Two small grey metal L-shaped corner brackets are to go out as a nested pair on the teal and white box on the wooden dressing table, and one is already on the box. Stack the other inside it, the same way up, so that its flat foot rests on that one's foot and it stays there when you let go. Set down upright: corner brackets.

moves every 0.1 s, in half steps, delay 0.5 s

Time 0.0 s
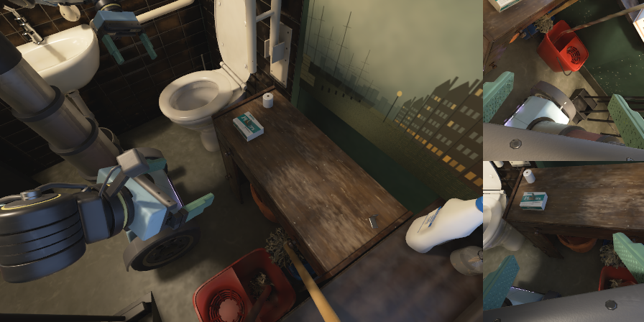C557 R466594300542567562579506440110e369560271 L415600406542568439455457421110e321565460

hold
L500502500
L500506500
R500498500e500508497 L500510500e500512500
Re501516494 L500514500e500518500
Re501518492 L500520500e501522502
Re501520492 L500524500e501524502
Re503524490 L500528500e500530500
Re503526488 L500532500e500534500
Re503528488 L500536500e500536500
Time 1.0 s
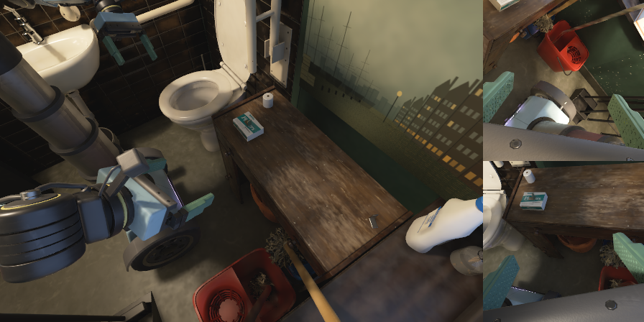C557 R466594300542567562579506439110e369562271 L415602406542568439455457421110e321567460

R500498500e504530486 L500538500e500538500
Re504532486 L500542500e500540500
Re507532487 L500542500e500542500
Re507532487 L500544500e500542500
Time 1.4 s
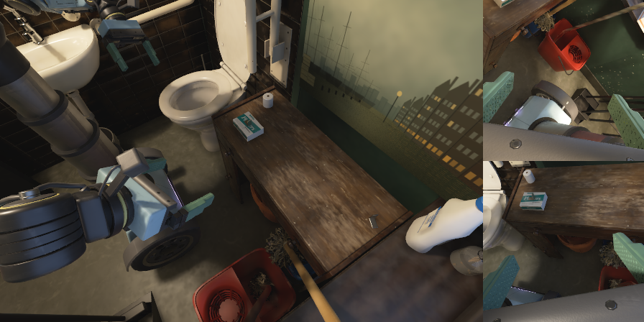C557 R466594300542567562579506439110e369567268 L415608406542568439455457421110e321573460

Re509532485 L500544500e499542498
Re509532485 L500544500e499542498
R500500500e510532484 L500542500e500542500
Re512532486 L500540500e500542500
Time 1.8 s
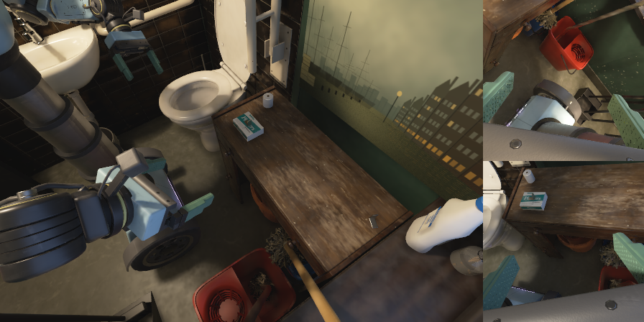C557 R466594300542567562579506439110e371573266 L415617406542568439455457421110e321582460

Re512532486 L500538500e501540502
R500500500e513532484 L500536500e501540502
Re512530486 L500534500e501538502
Re511526489 L501530502e500534500
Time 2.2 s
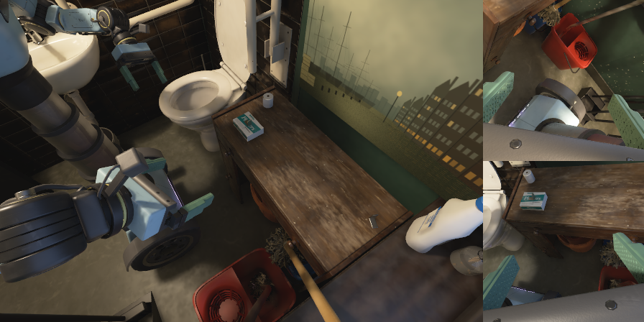C557 R466594300542567562579506439110e373580262 L415626406542568439455457421110e321591460

Re510520490 L501526502e500526500
R500502500e508516494 L500520500e500520500
Re506512495 L499516498e500516500
L500512500e500510500
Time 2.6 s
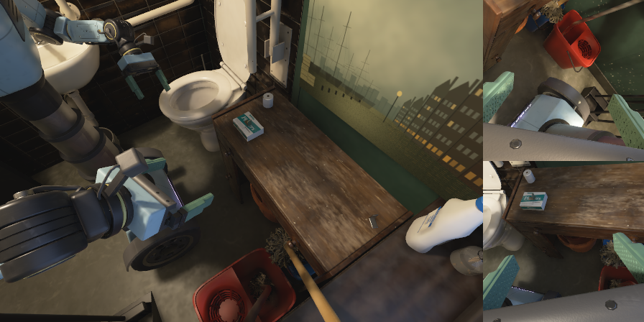C557 R466594300542567562579506439110e375587259 L415634406542568439455457421110e321599460

Le500506500
hold
hold
R506500501
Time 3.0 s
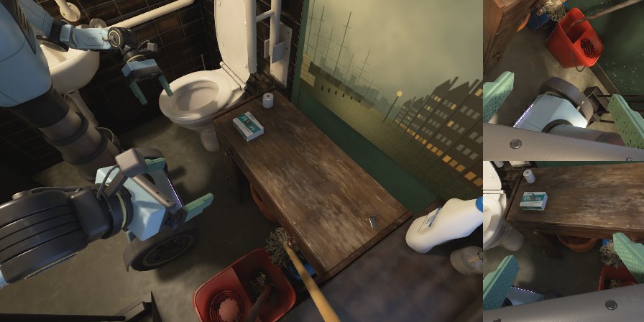C557 R466594299542567562579506439110e377591258 L415639406542568439455457421110e321604460

R532498502500506500500
R562496504500512500500
R588494505499520498500 L500502500
R602492506499524498500
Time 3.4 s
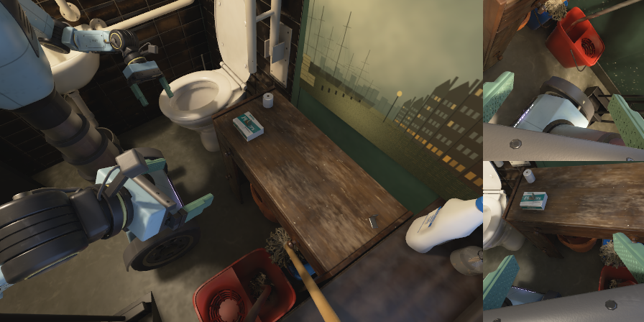C557 R466594300542567562579506439110e377591257 L415640406542568439455457421110e321605460

R610490507499528498500
R612492506498532497500
R612490503498534497500
R612490503499536496500
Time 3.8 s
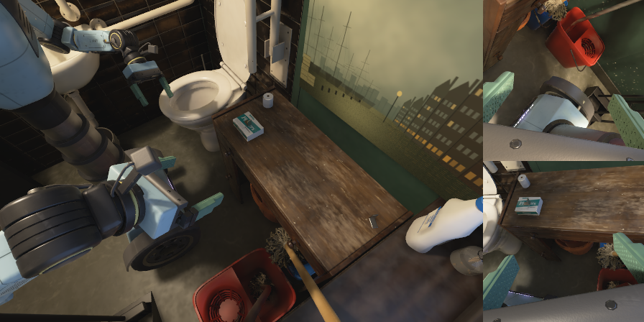C557 R476593300545567559576506435110e388591255 L415640406542568439455457421110e321605460

R613490505499538496500
R613490505498536497500
R613490505498536497500
R611492504498536497500
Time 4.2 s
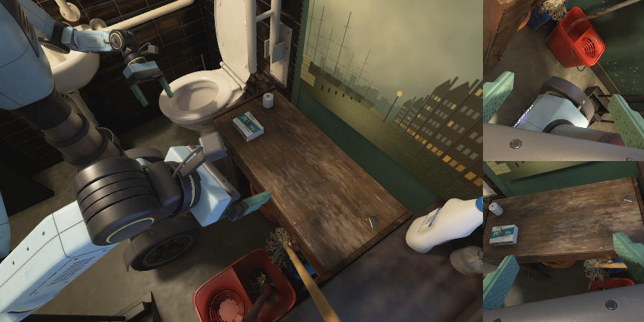C557 R499592302558567547560504420110e407588254 L415641406542568439455457421110e321605460

R609490503500534497500
R608488504500532497500e585480553
R601490505498528497500e576490564
R588492505498522497500e565494566
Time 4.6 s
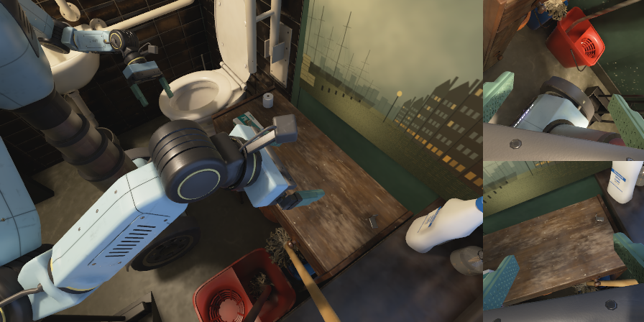C557 R524589302569566529537502407110e427582256 L415641406542568440455457421110e321605460

R572494504500516497500
R556496507500510500500
R531498506500506500500
hold
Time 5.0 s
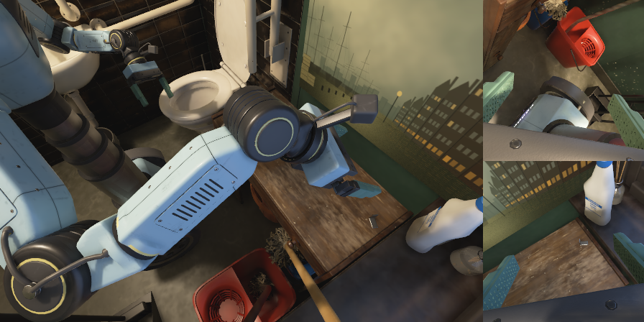C557 R547588303575565511513501401110e445577267 L415641406542568440455457421110e321605460

hold
R500500500
hold
R501506502 L500506500
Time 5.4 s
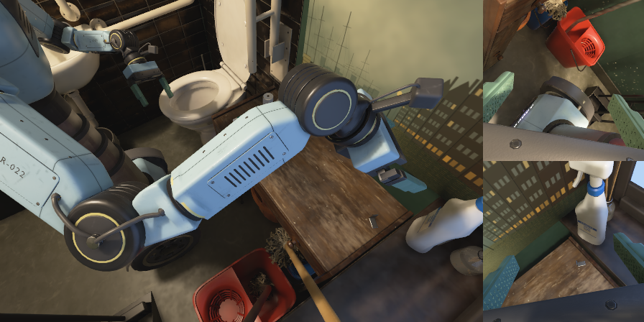C557 R562586304576565502503500400110e454575277 L415641406542568439455457421110e321605460

R500514500e500514500 L500514500e500514500
R500526500e500528500 L499524498e500528500
R500534500e500536500 L500532500e501536502
R500540500e499540498 L500540500e500538500
R500550500e497544500 L500550500e499542498
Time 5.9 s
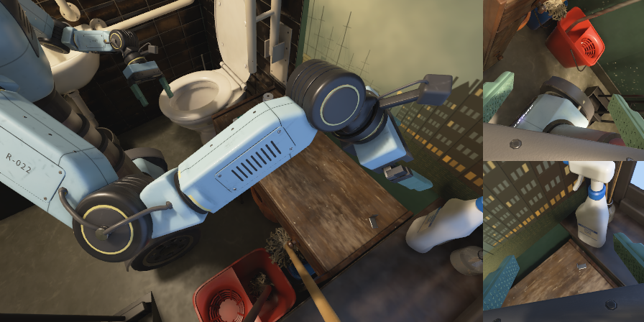C557 R562586304576564502502500400110e454575277 L415641406542568439455457421110e321605460

R500552500e497546500 L500552500e500544497
R500544500e499544498 L500544500e500542500
R500544500e499544498 L500544500e500544500
R500542500e500544500 L500544500e500544500
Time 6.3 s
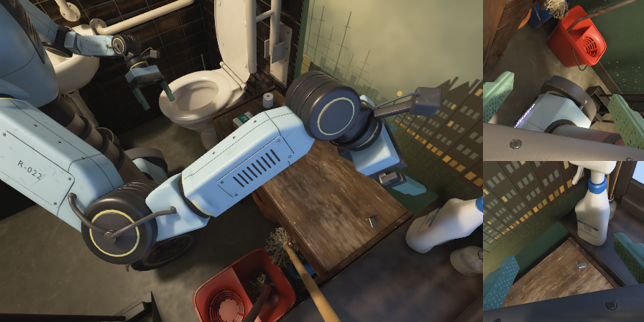C557 R562593304576564502502500400110e454582277 L415647406542568439455457421110e321612460

R500544500e500544500 L500544500e500544500
R500544500e500544500 L500544500e500544500
R500544500e500544500 L500542500e500542500
R500540500e500542500 L500540500e500542500
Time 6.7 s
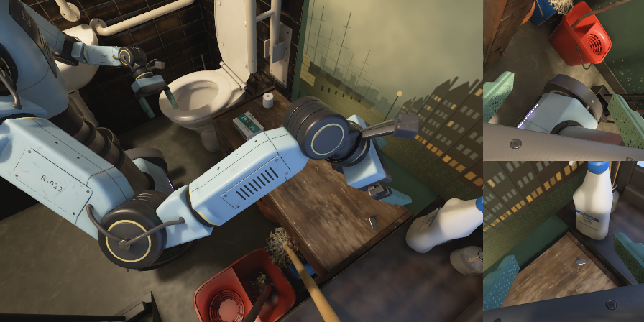C557 R562603304576564502502500400110e454592277 L415657406542568439455457421110e321622460

R500540500e500542500 L500542500e500542500
R500542500e499542498 L500544500e500542500
R500542500e500542500 L500540500e500542500
R500540500e500542500 L500540500e500542500
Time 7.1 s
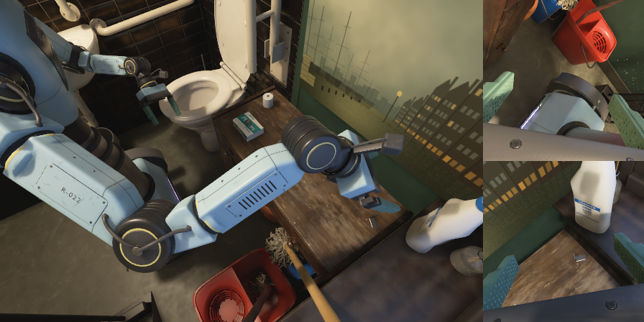C557 R562613304576564502502500400110e454602277 L415667406542568439455457421110e321631460

R500544500e500544500 L500544500e500544500
R500544500e500544500 L500544500e500544500
R500542500e500544500 L500542500e500544500
R500542500e500544500 L500542500e500542500
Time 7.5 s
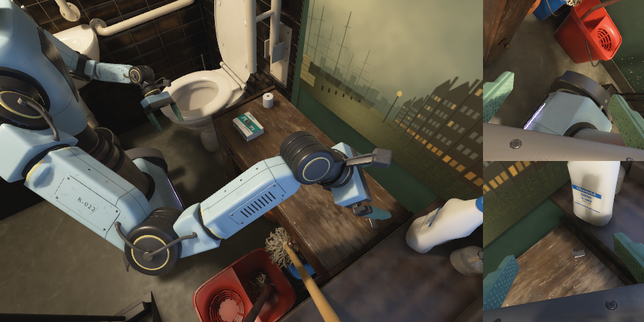C557 R562622304576565502502500400110e454611277 L415676406542568439455457421110e321640460

R500542500e499542498 L500542500e500542500
R500542500e499542498 L500542500e500542500
R500540500e500542500 L500540500e500542500
R500532500e503540500 L500532500e501540502
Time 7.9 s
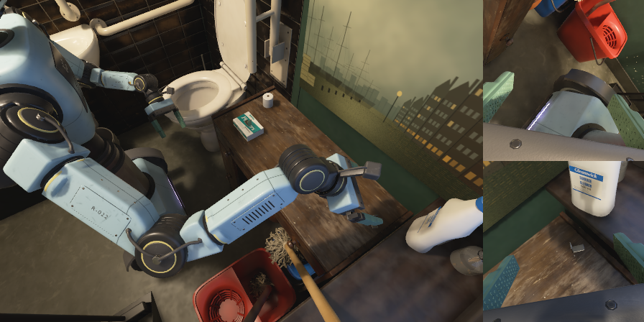C557 R562631304576565502502500400110e454620277 L415686406542568439455457421110e321650460

R500524500e503530500 L500522500e502532503
R500512500e502516499 L501512502e501518502
hold
hold
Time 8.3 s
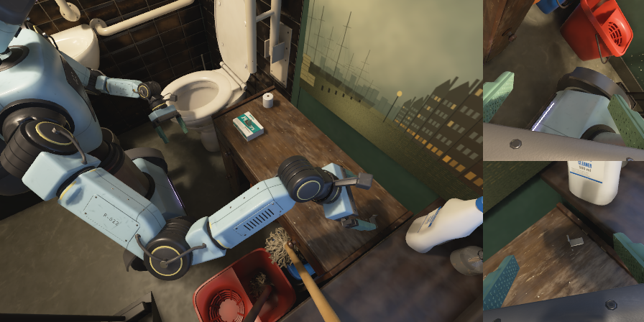C557 R562640304576564502502500400110e454629277 L415695406542568439455457421110e321659460

hold
hold
hold
R520522499499498498476
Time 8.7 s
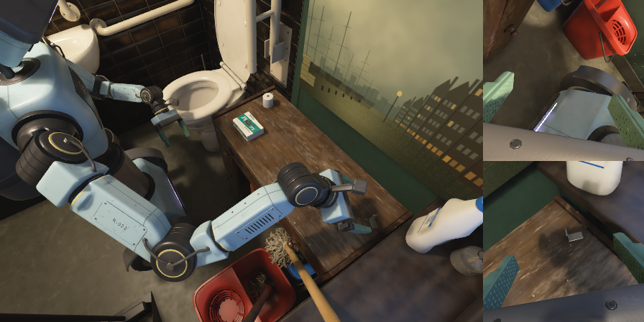C557 R562645304576564502502500400110e454634277 L415699406542568439455457421110e321663460

R540544499499496498460
R548554500500496500460
R546548500500498500464
R538540500
R530534499
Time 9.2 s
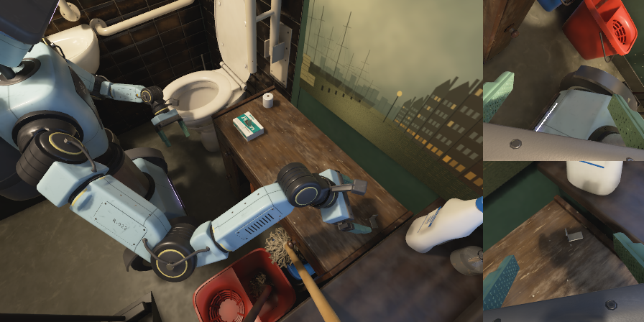C557 R563646304577564502503500400108e455634278 L415699406542568439455457421110e321663460

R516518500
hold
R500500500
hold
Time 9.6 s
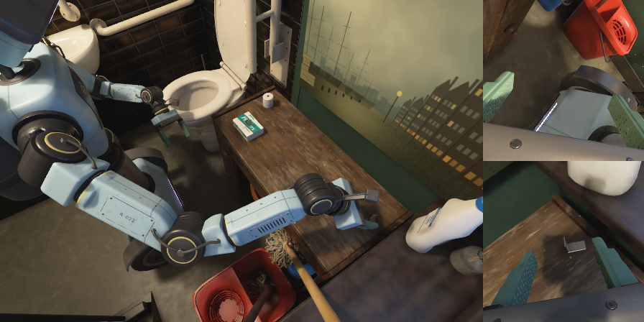C557 R573657303576564503504500400058e459633286 L415699406542568439455457421110e321663460

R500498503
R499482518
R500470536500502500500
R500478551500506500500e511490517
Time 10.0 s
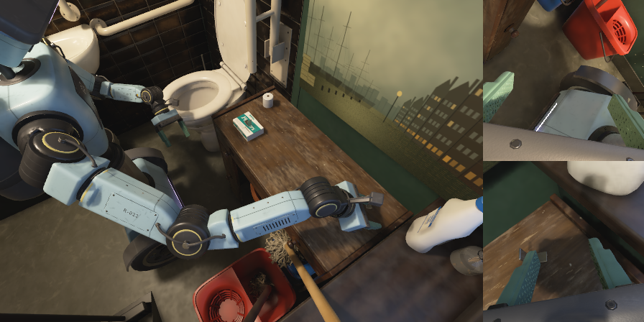C557 R575659304577564503504500400058e460633288 L415699406542568439455457421110e321663460

R499496557e510490515
R498512545500504500500e507494512
R499518531e503500510
R501514517
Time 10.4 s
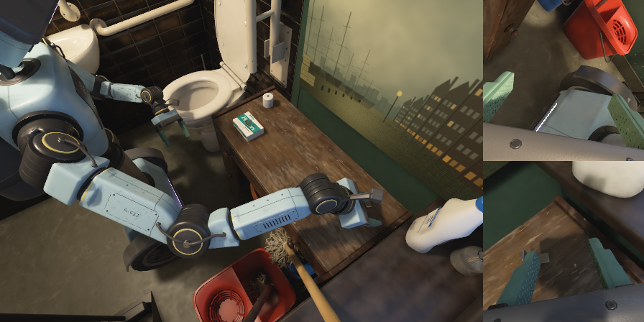C557 R575656307577564503504500400058e461632290 L415699406542568439455457421110e321663460

R499504506
hold
hold
R508506504501498502500
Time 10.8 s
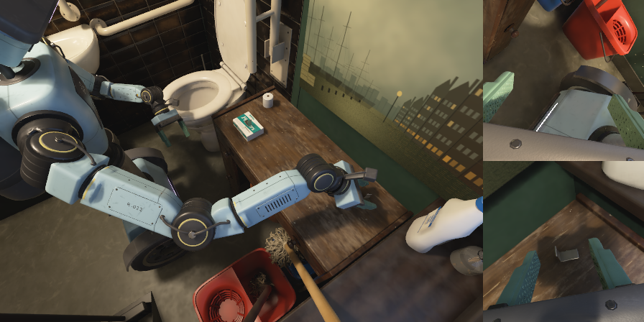C557 R575657317577564500500499400058e463631293 L415699406542568439455457421110e321663460

R515512506501498502486
R515514506
R514512502500500500476
R513508500
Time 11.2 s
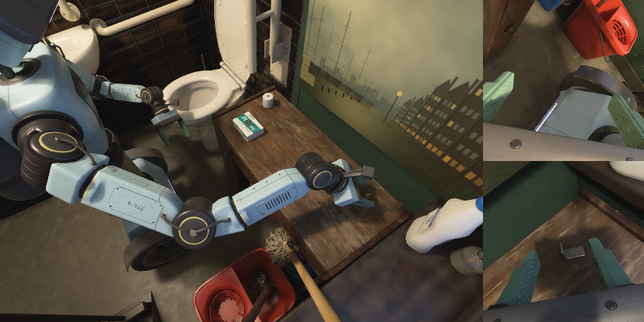C557 R575657318577564500501500400058e463631293 L415699406542568439455457421110e321663460

R508508501
R504504499
hold
hold
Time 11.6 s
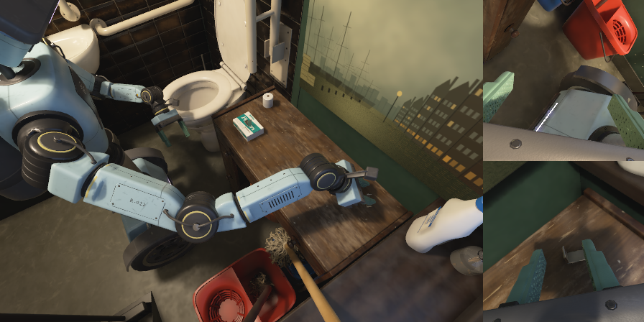C557 R578660319576565501501500400031e465630297 L415699406542568439455457421110e321663460

R500500500500500500483
hold
hold
hold
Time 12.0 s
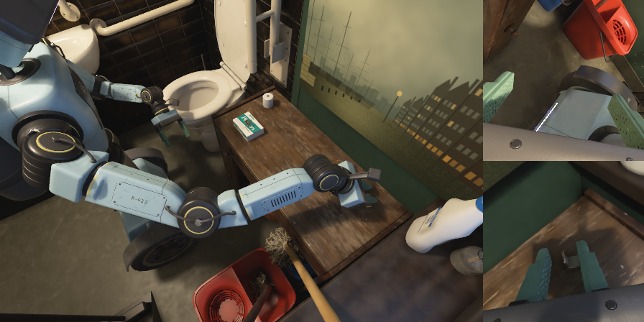C557 R579661319576565501501500400031e465630298 L415699406542568439455457421110e321663460

R500500500500500500487
hold
hold
hold
hold
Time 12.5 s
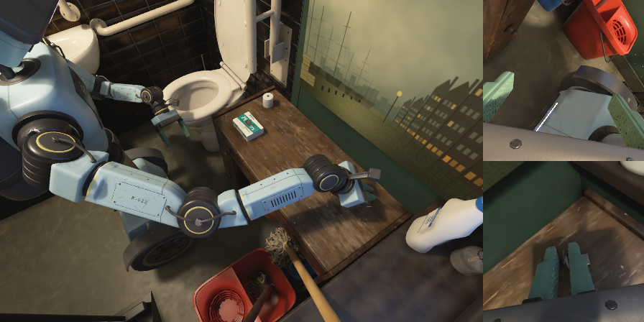C557 R579661319576565501501500400014e465630298 L415699406542568439455457421110e321663460

hold
R498482501500494500504
R495464504500486500500
R486460508500478500500
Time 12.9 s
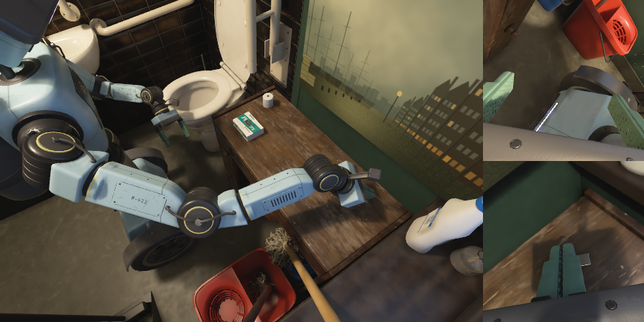C557 R579661319576565501501500400002e465630298 L415699406542568439455457421110e321663460

R477468516500470500500
R468478518500464500500
R462484520500462500500
R461492521500462500500
R462496520500462500500
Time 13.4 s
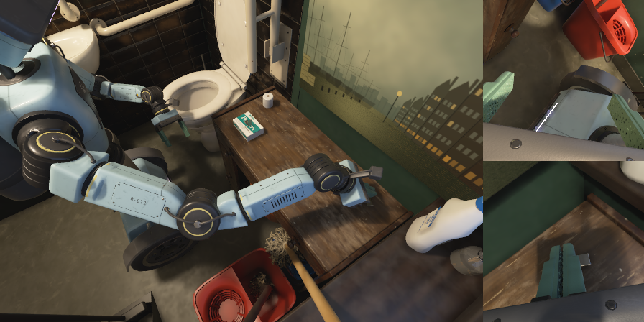C557 R578656319576565507508500400002e465628295 L415699406542568439455457421110e321663460

R464498519501462502500
R464498519501462502500
R464500519500462500500
R464500519500464500500
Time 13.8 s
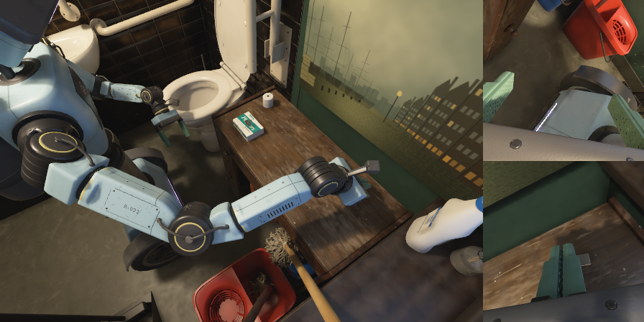C557 R571652323572565526534500406002e461629285 L415699406542568439455457421110e321663460

R464500519500462500500
R465502517500462500500
R466502514500462500500
R464500516500462500500
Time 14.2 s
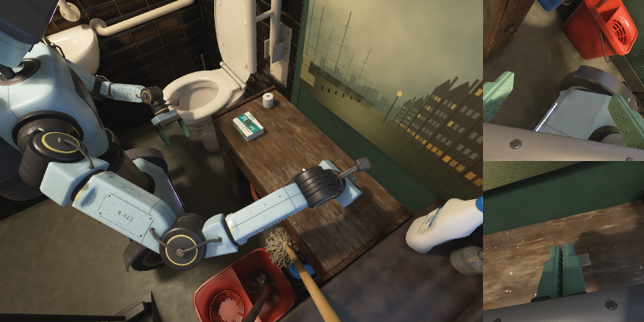C557 R563651327562565545559500419002e459628280 L415699406542568439455457421110e321663460

R464500516500464500500
R463500514500462500500
R463500514500462500500
R463500514500462500500
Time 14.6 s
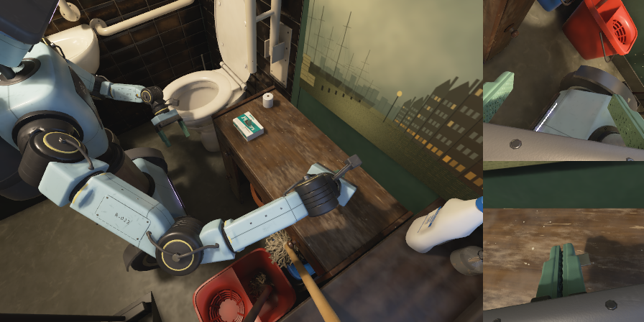C557 R555651331547565560579500439002e459628279 L415699406542568439455457421110e321663460

R460502514498462501500
R460502514498462501500
R460502514500462500500
R459502512500464500500
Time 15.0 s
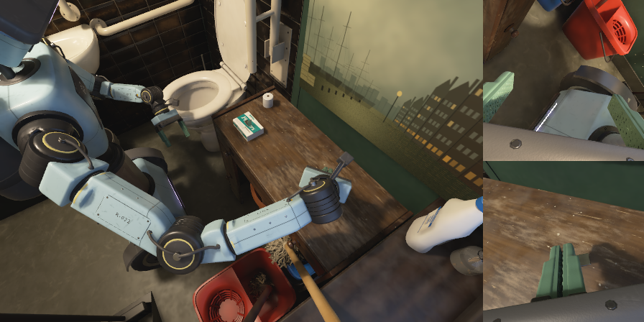C557 R548651334529564571593500463002e460627281 L415699406542568439455457421110e321663460

R457504513500464500500
R457508513500462500500
R457514513500464500500
R460518511498468501500
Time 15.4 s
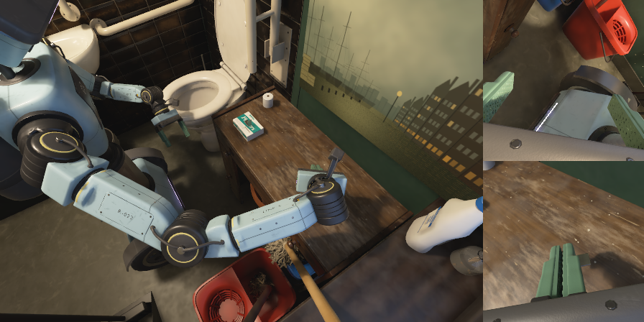C557 R539651338507565576600500490002e462626284 L415699406542568439455457421110e321663460

R471526508498476501500
R481530505500482500500
R488532501500490500500
R496528501
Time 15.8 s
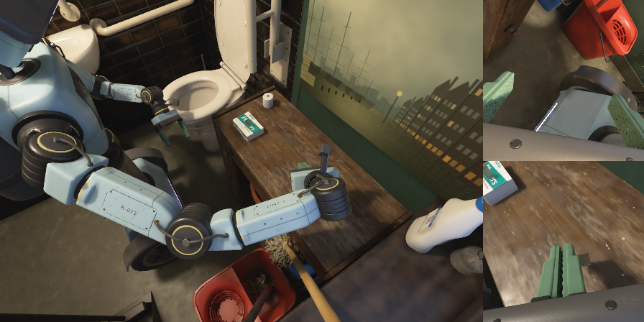C557 R530653340486564575598500518002e464625288 L415699406542568439455457421110e321663460

R500518500
hold
hold
R500504500498500501513
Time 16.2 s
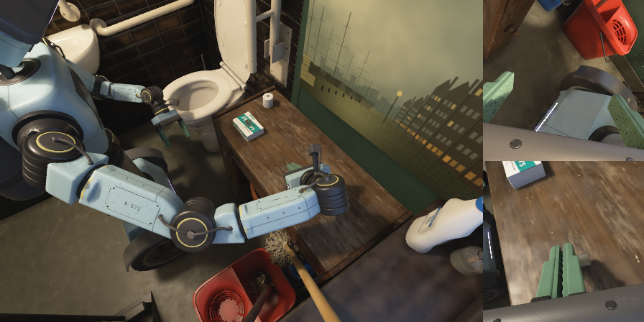C557 R524658342474564572594500534002e465626291 L415699406542568439455457421110e321663460

R500504500498500501533
hold
R502498499
hold
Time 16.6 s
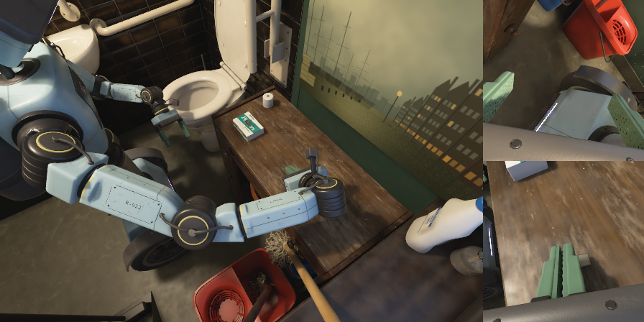C557 R524661342473564572594500535002e465626291 L415699406542568439455457421110e321663460

R500496500500500500525
R500484500500502500500
R500470500500508500500
R500468500499522498500
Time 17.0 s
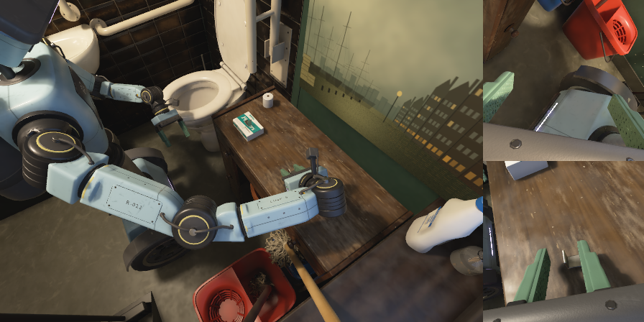C557 R524661342473564572594501535035e465626292 L415699406542568439455457421110e321663460

R500472500499534498500
R500476500500544500500
R497478500500550500500e451518432
R493482498500550500500e449510433
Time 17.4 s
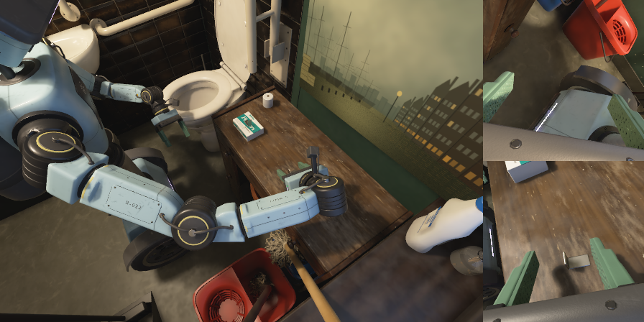C557 R524658342475564572595501532060e464626290 L415699406542568439455457421110e321663460

R492484496500550500500
R492486496500552500500
R491488495500552500500
R491490495501550502500
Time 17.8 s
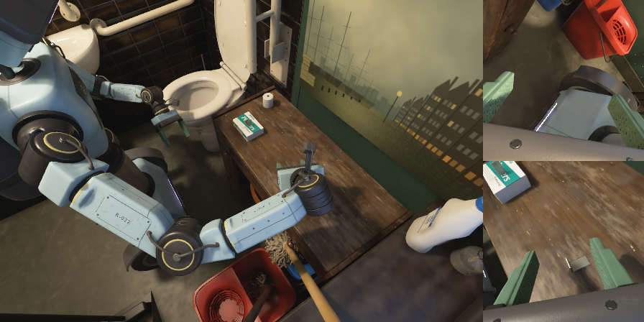C557 R524652342498566575600500502060e456630276 L415699406542568439455457421110e321663460

R489492493501550502500
R488494491501550502500e480476472
R487494493498552501500e484492482
R484494492500552503500
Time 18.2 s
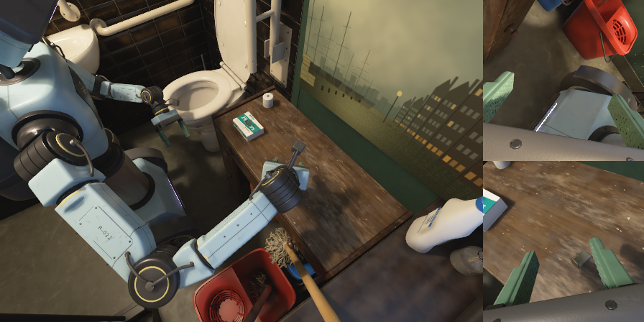C557 R522649341527566570593500464060e446627262 L415699406542568439455457421110e321663460

R484494490501550502500
R484494490500546500500
R484494490500542500500
R485494491501536502500
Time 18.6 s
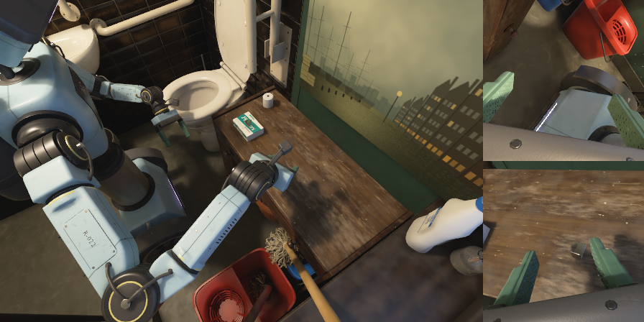C557 R519648340550567555574500432060e441622255 L415699406542568439455457421110e321663460

R487496493501528502500
R490498497498516501500
R496500498
R500502500500500500500
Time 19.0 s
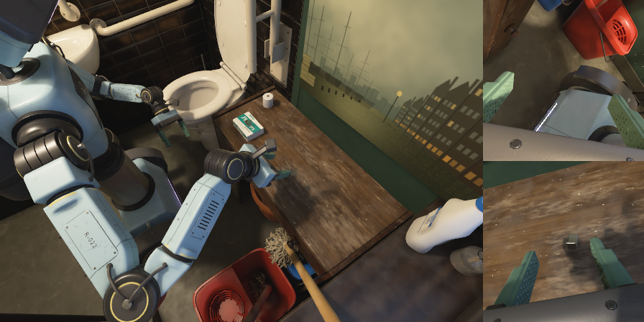C557 R515646338566567534546500411060e441627257 L415699406542568439455457421110e321663460

hold
hold
R515518506500500500476
R529536510
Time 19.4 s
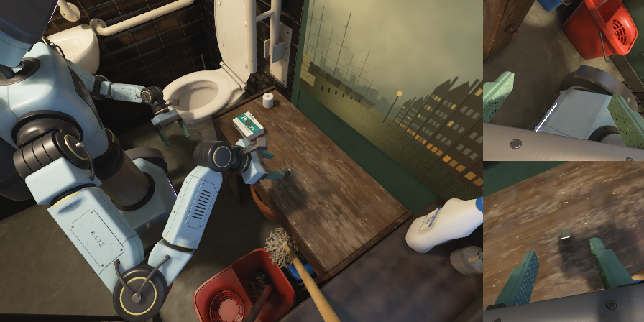C557 R513646337569567525534500406060e442629259 L415699406542568439455457421110e321663460

R534542514
R531536514499498498500
R527532512
R522526508
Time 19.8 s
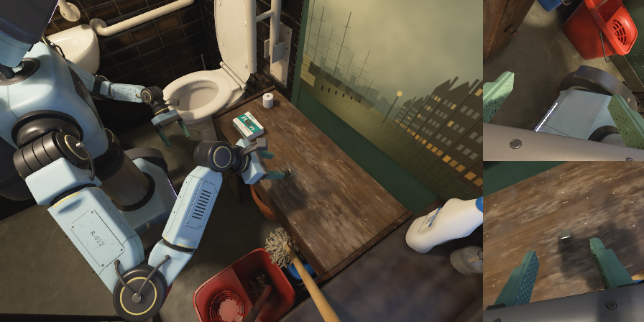C557 R515647337570567526534500406056e442630260 L415699406542568439455457421110e321663460

R511514504
hold
hold
R508506501
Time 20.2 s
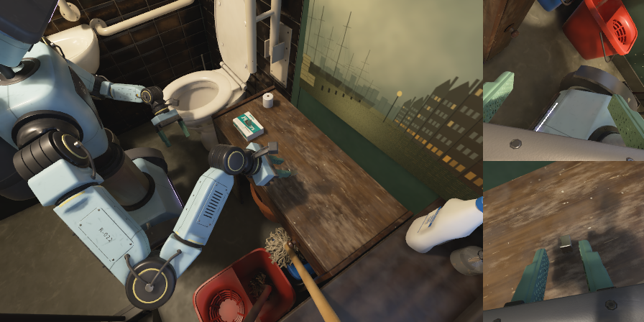C557 R521656340570567526535499406036e443636265 L415699406542568439455457421110e321663460

R517514505500500500496
R518516506
R514512504500500500497
R511508504
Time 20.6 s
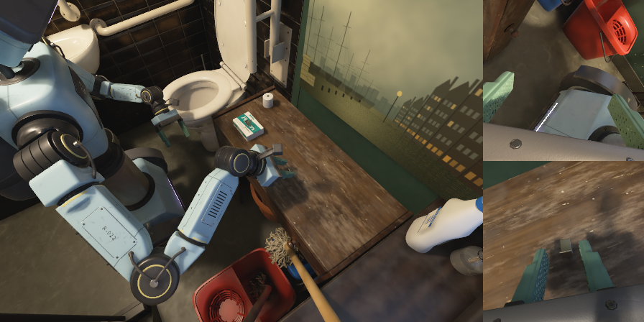C557 R523657340570567526535500406036e443637266 L415699406542568439455457421110e321663460

R508508504
R504506502
hold
hold
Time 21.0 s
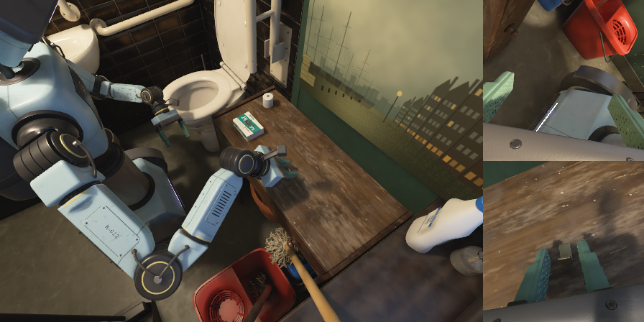C557 R526660341570567526535500406029e444638269 L415699406542568439455457421110e321663460

R500500500501500502491
hold
hold
hold
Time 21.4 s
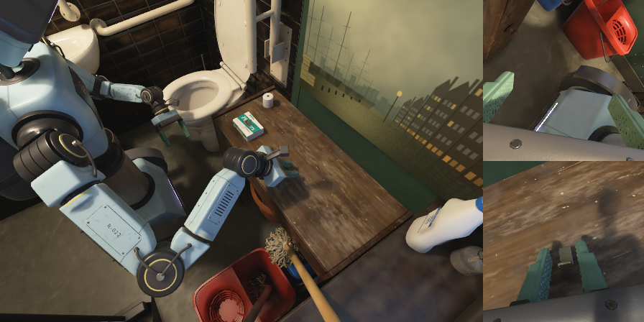C557 R527661342570567526535499406029e445639270 L415699406542568439455457421110e321663460

R500498500502500499490
hold
R500500500
hold
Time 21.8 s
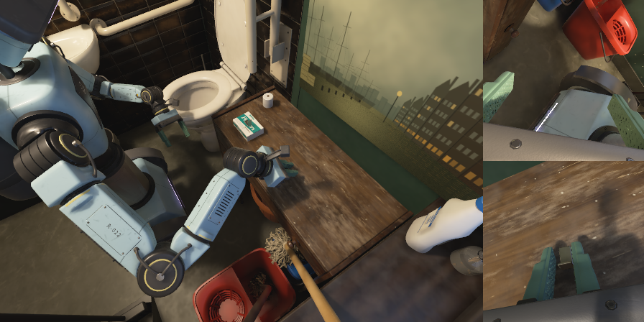C557 R527661342569567526535500406020e445639270 L415699406542568439455457421110e321663460

R500502500498500501495
R500500500498500501504
R500500500
hold
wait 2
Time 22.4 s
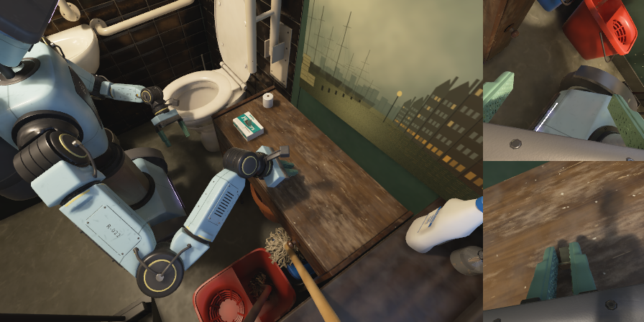C557 R527661342569567526535501406015e444639270 L415699406542568439455457421110e321663460

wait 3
R497478505500494500500
R495458509500486500500
R494454512499478498500
R491462515500468500500
R490464516502464499500
R489466519502462499500
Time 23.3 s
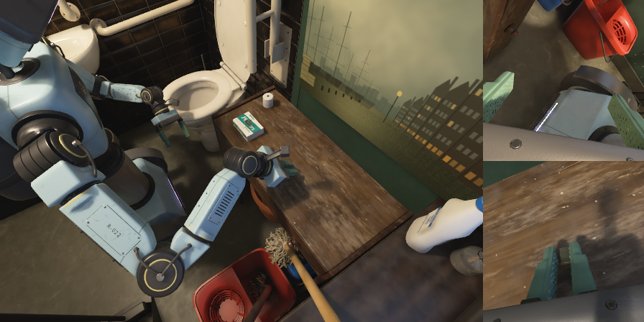C557 R527661342569568526535500407015e445638269 L415699406542568439455457421110e321663460

R486472521500462500500
R486476521500462500500
R485480522500462500500
R483482524500462500500
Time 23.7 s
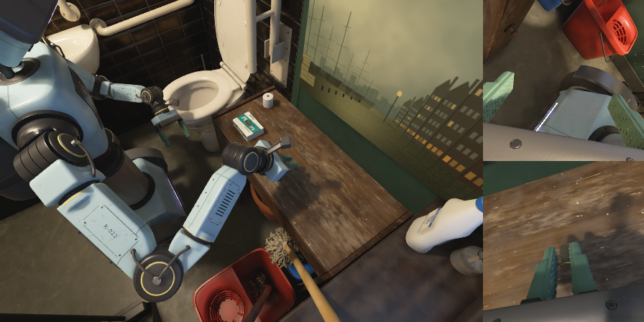C557 R526652345563567539552500415015e447631265 L415699406542568439455457421110e321663460

R481484525500462500500
R481486525500462500500
R480490526500462500500
R480492526500464500500
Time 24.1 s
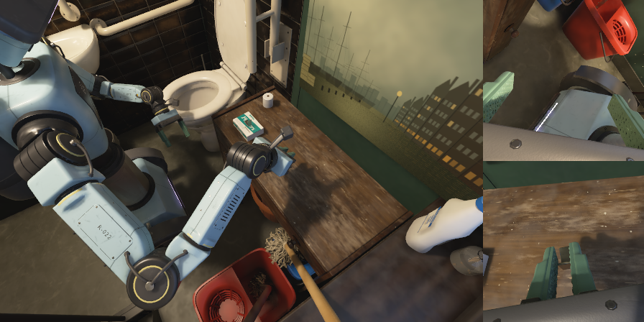C557 R523646349550567555574500433015e448626264 L415699406542568439455457421110e321663460

R480494526500464500500
R479496525500462500500
R480498523500462500500
R480498523499464498500
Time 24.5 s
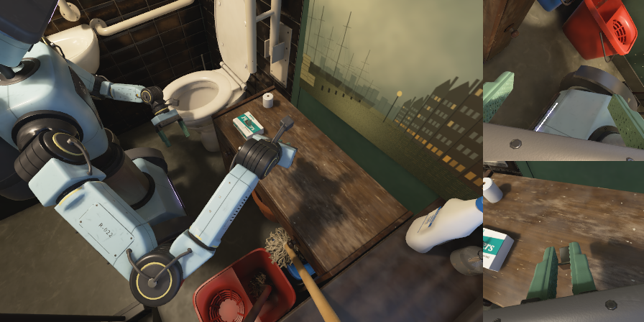C557 R519642355532567567590500457015e451626267 L415699406542568439455457421110e321663460

R479498525499464498500
R477500526500462500500
R477500526498462501500
R477498526498462501500
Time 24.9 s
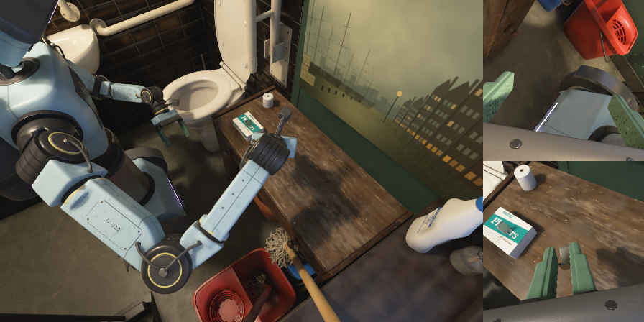C557 R514641360512567573599500483015e455628274 L415699406542568439455457421110e321663460

R477498526500464500500
R477498526500464500500
R477500526500466500500
R478498527500470500500
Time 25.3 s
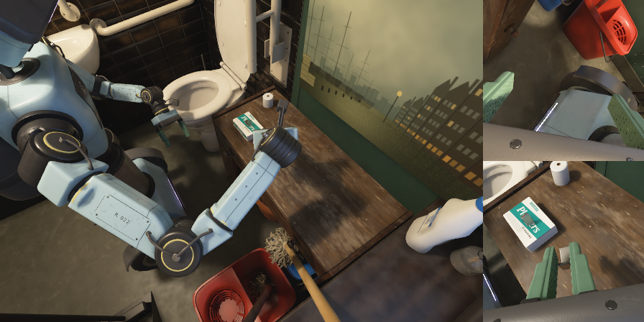C557 R510641366492567574599500511015e460628282 L415699406542568439455457421110e321663460

R482500522499476498500
R484500518499480498500
R491500512
R498500504
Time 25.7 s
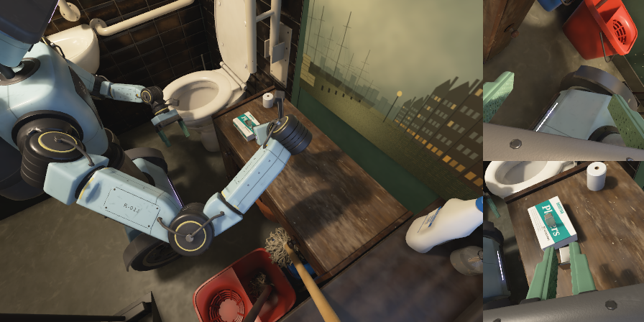C557 R505641371472567569592500538015e464628292 L415699406542568439455457421110e321663460

R500498500500500500500
hold
R498500501
R490504516
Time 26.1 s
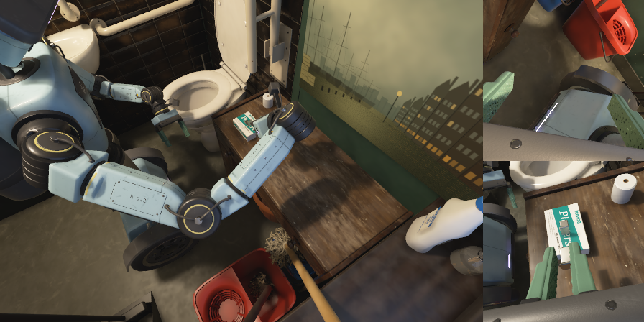C557 R501641376461567563585500553015e466627298 L415699406542568439455457421110e321663460

R482506532
R477506541
R475504543
R473506544
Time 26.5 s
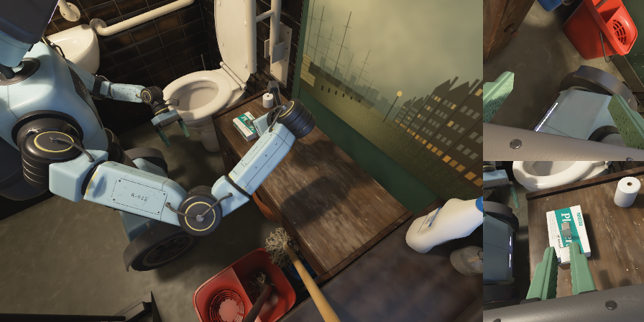C557 R501640376460567563584500554015e467627298 L415699406542568439455457421110e321663460

R473508544500502500500
R477514539
R480520533
R489526519
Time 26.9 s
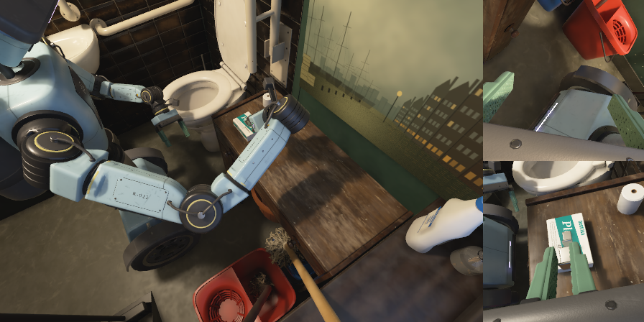C557 R497641383460567563584500554015e466629302 L415699406542568439455457421110e321663460

R496528508e492518506
R501526502
R502522499
R500512497
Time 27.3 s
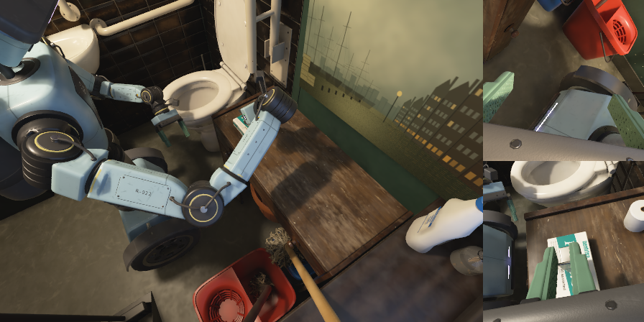C557 R492644392461567563585500553015e466631305 L415699406542568439455457421110e321663460

hold
R500500500
hold
hold
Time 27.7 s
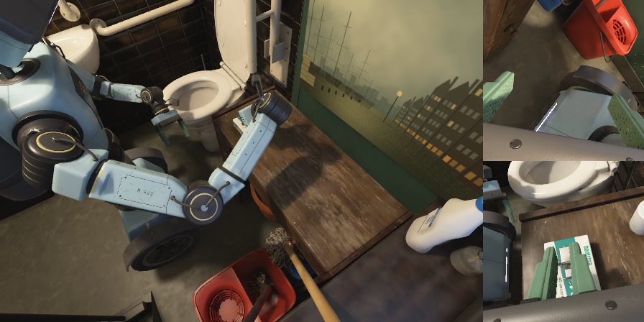C557 R491650393461567563585500553015e464634306 L415699406542568439455457421110e321663460

R505502496500502500500
R507502492
R507506492498502501500
R503508495
R503508498500500500500
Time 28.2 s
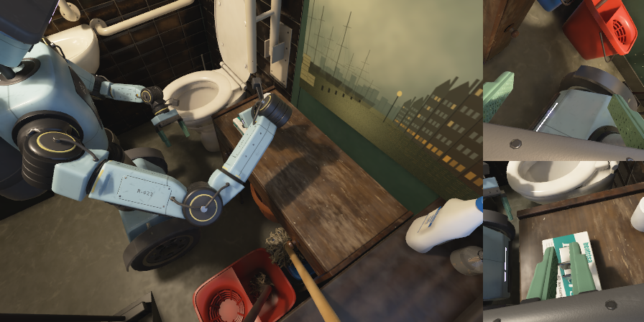C557 R491651393461567563585500553015e464634306 L415699406542568439455457421110e321663460

R502506499
R500506500
hold
R500502500
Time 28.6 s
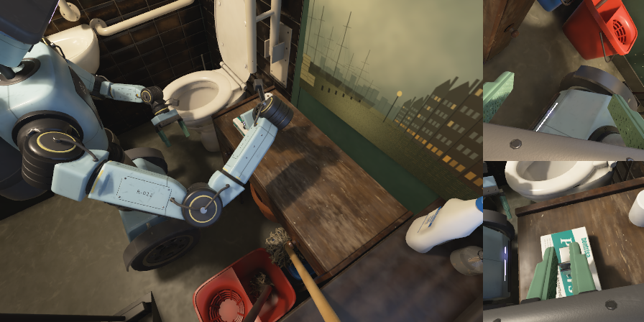C557 R492652392462568563586501552015e464634305 L415699406542568439455457421110e321663460

hold
hold
R500502500
R500502500500500500510
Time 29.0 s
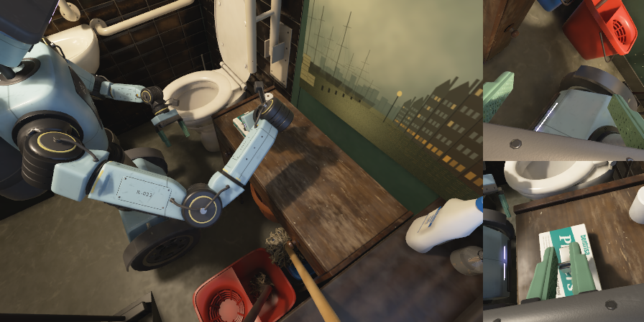C557 R492653392462567563586500552015e464635305 L415699406542568439455457421110e321663460

R500502500500500500507
hold
hold
R500500500500500500514
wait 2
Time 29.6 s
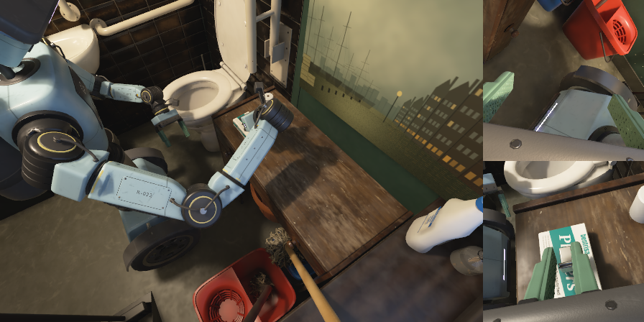C557 R492653392462567563586500552022e464635305 L415699406542568439455457421110e321663460

hold
R499498498500500500521
R501486494
R504470489500500500532
R505454481
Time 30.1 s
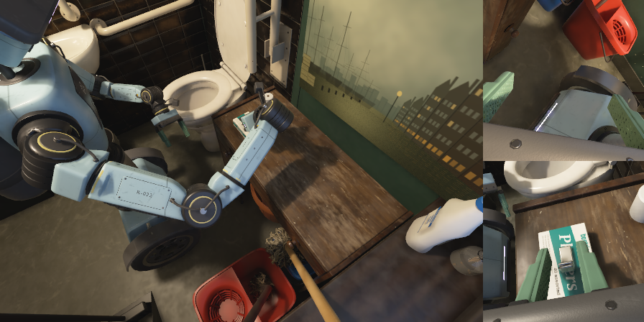C557 R492653392462567563585500552036e464635305 L415699406542568439455457421110e321663460

R505444471500500500535
R503434462
R499434457500500500514
R497442461
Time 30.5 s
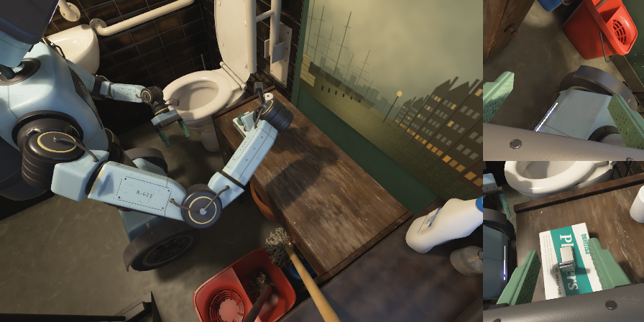C557 R492651391462567563586500552064e464634304 L415699406542568439455457421110e321663460

R497454467
R498476481
hold
R500500500
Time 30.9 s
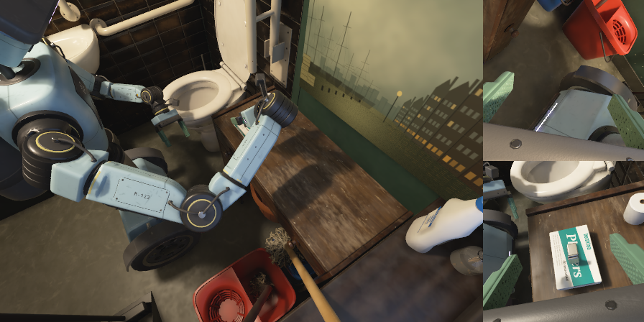C557 R493639384462567563586500552110e466628299 L415699406542568439455457421110e321663460

hold
hold
hold
hold
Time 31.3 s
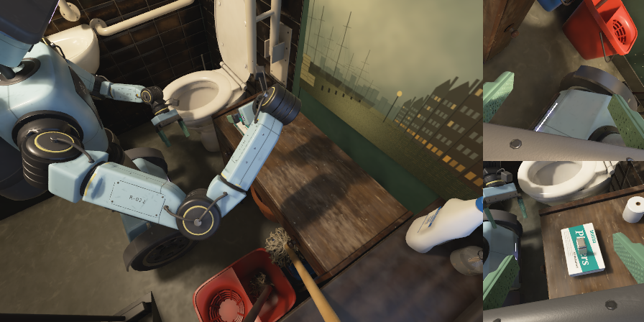C557 R493631378462567563586500552110e466626296 L415699406542568439455457421110e321663460

hold
hold
hold
hold
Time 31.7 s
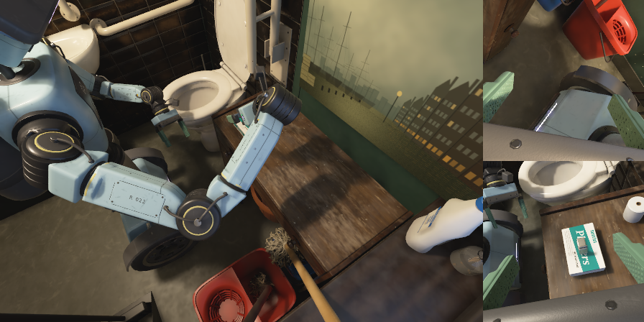C557 R493631378462567563586500552110e466626296 L415699406542568439455457421110e321663460

hold
hold
hold
hold
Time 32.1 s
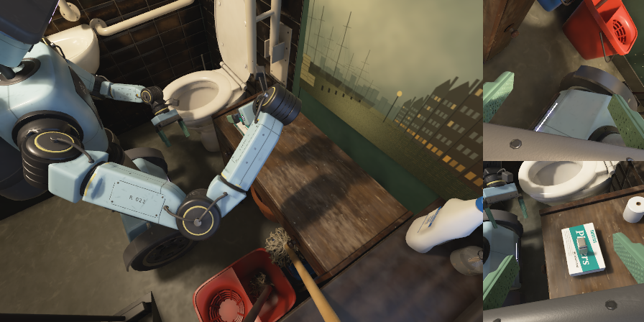C557 R493631378462567563586500552110e466626296 L415699406542568439455457421110e321663460

done
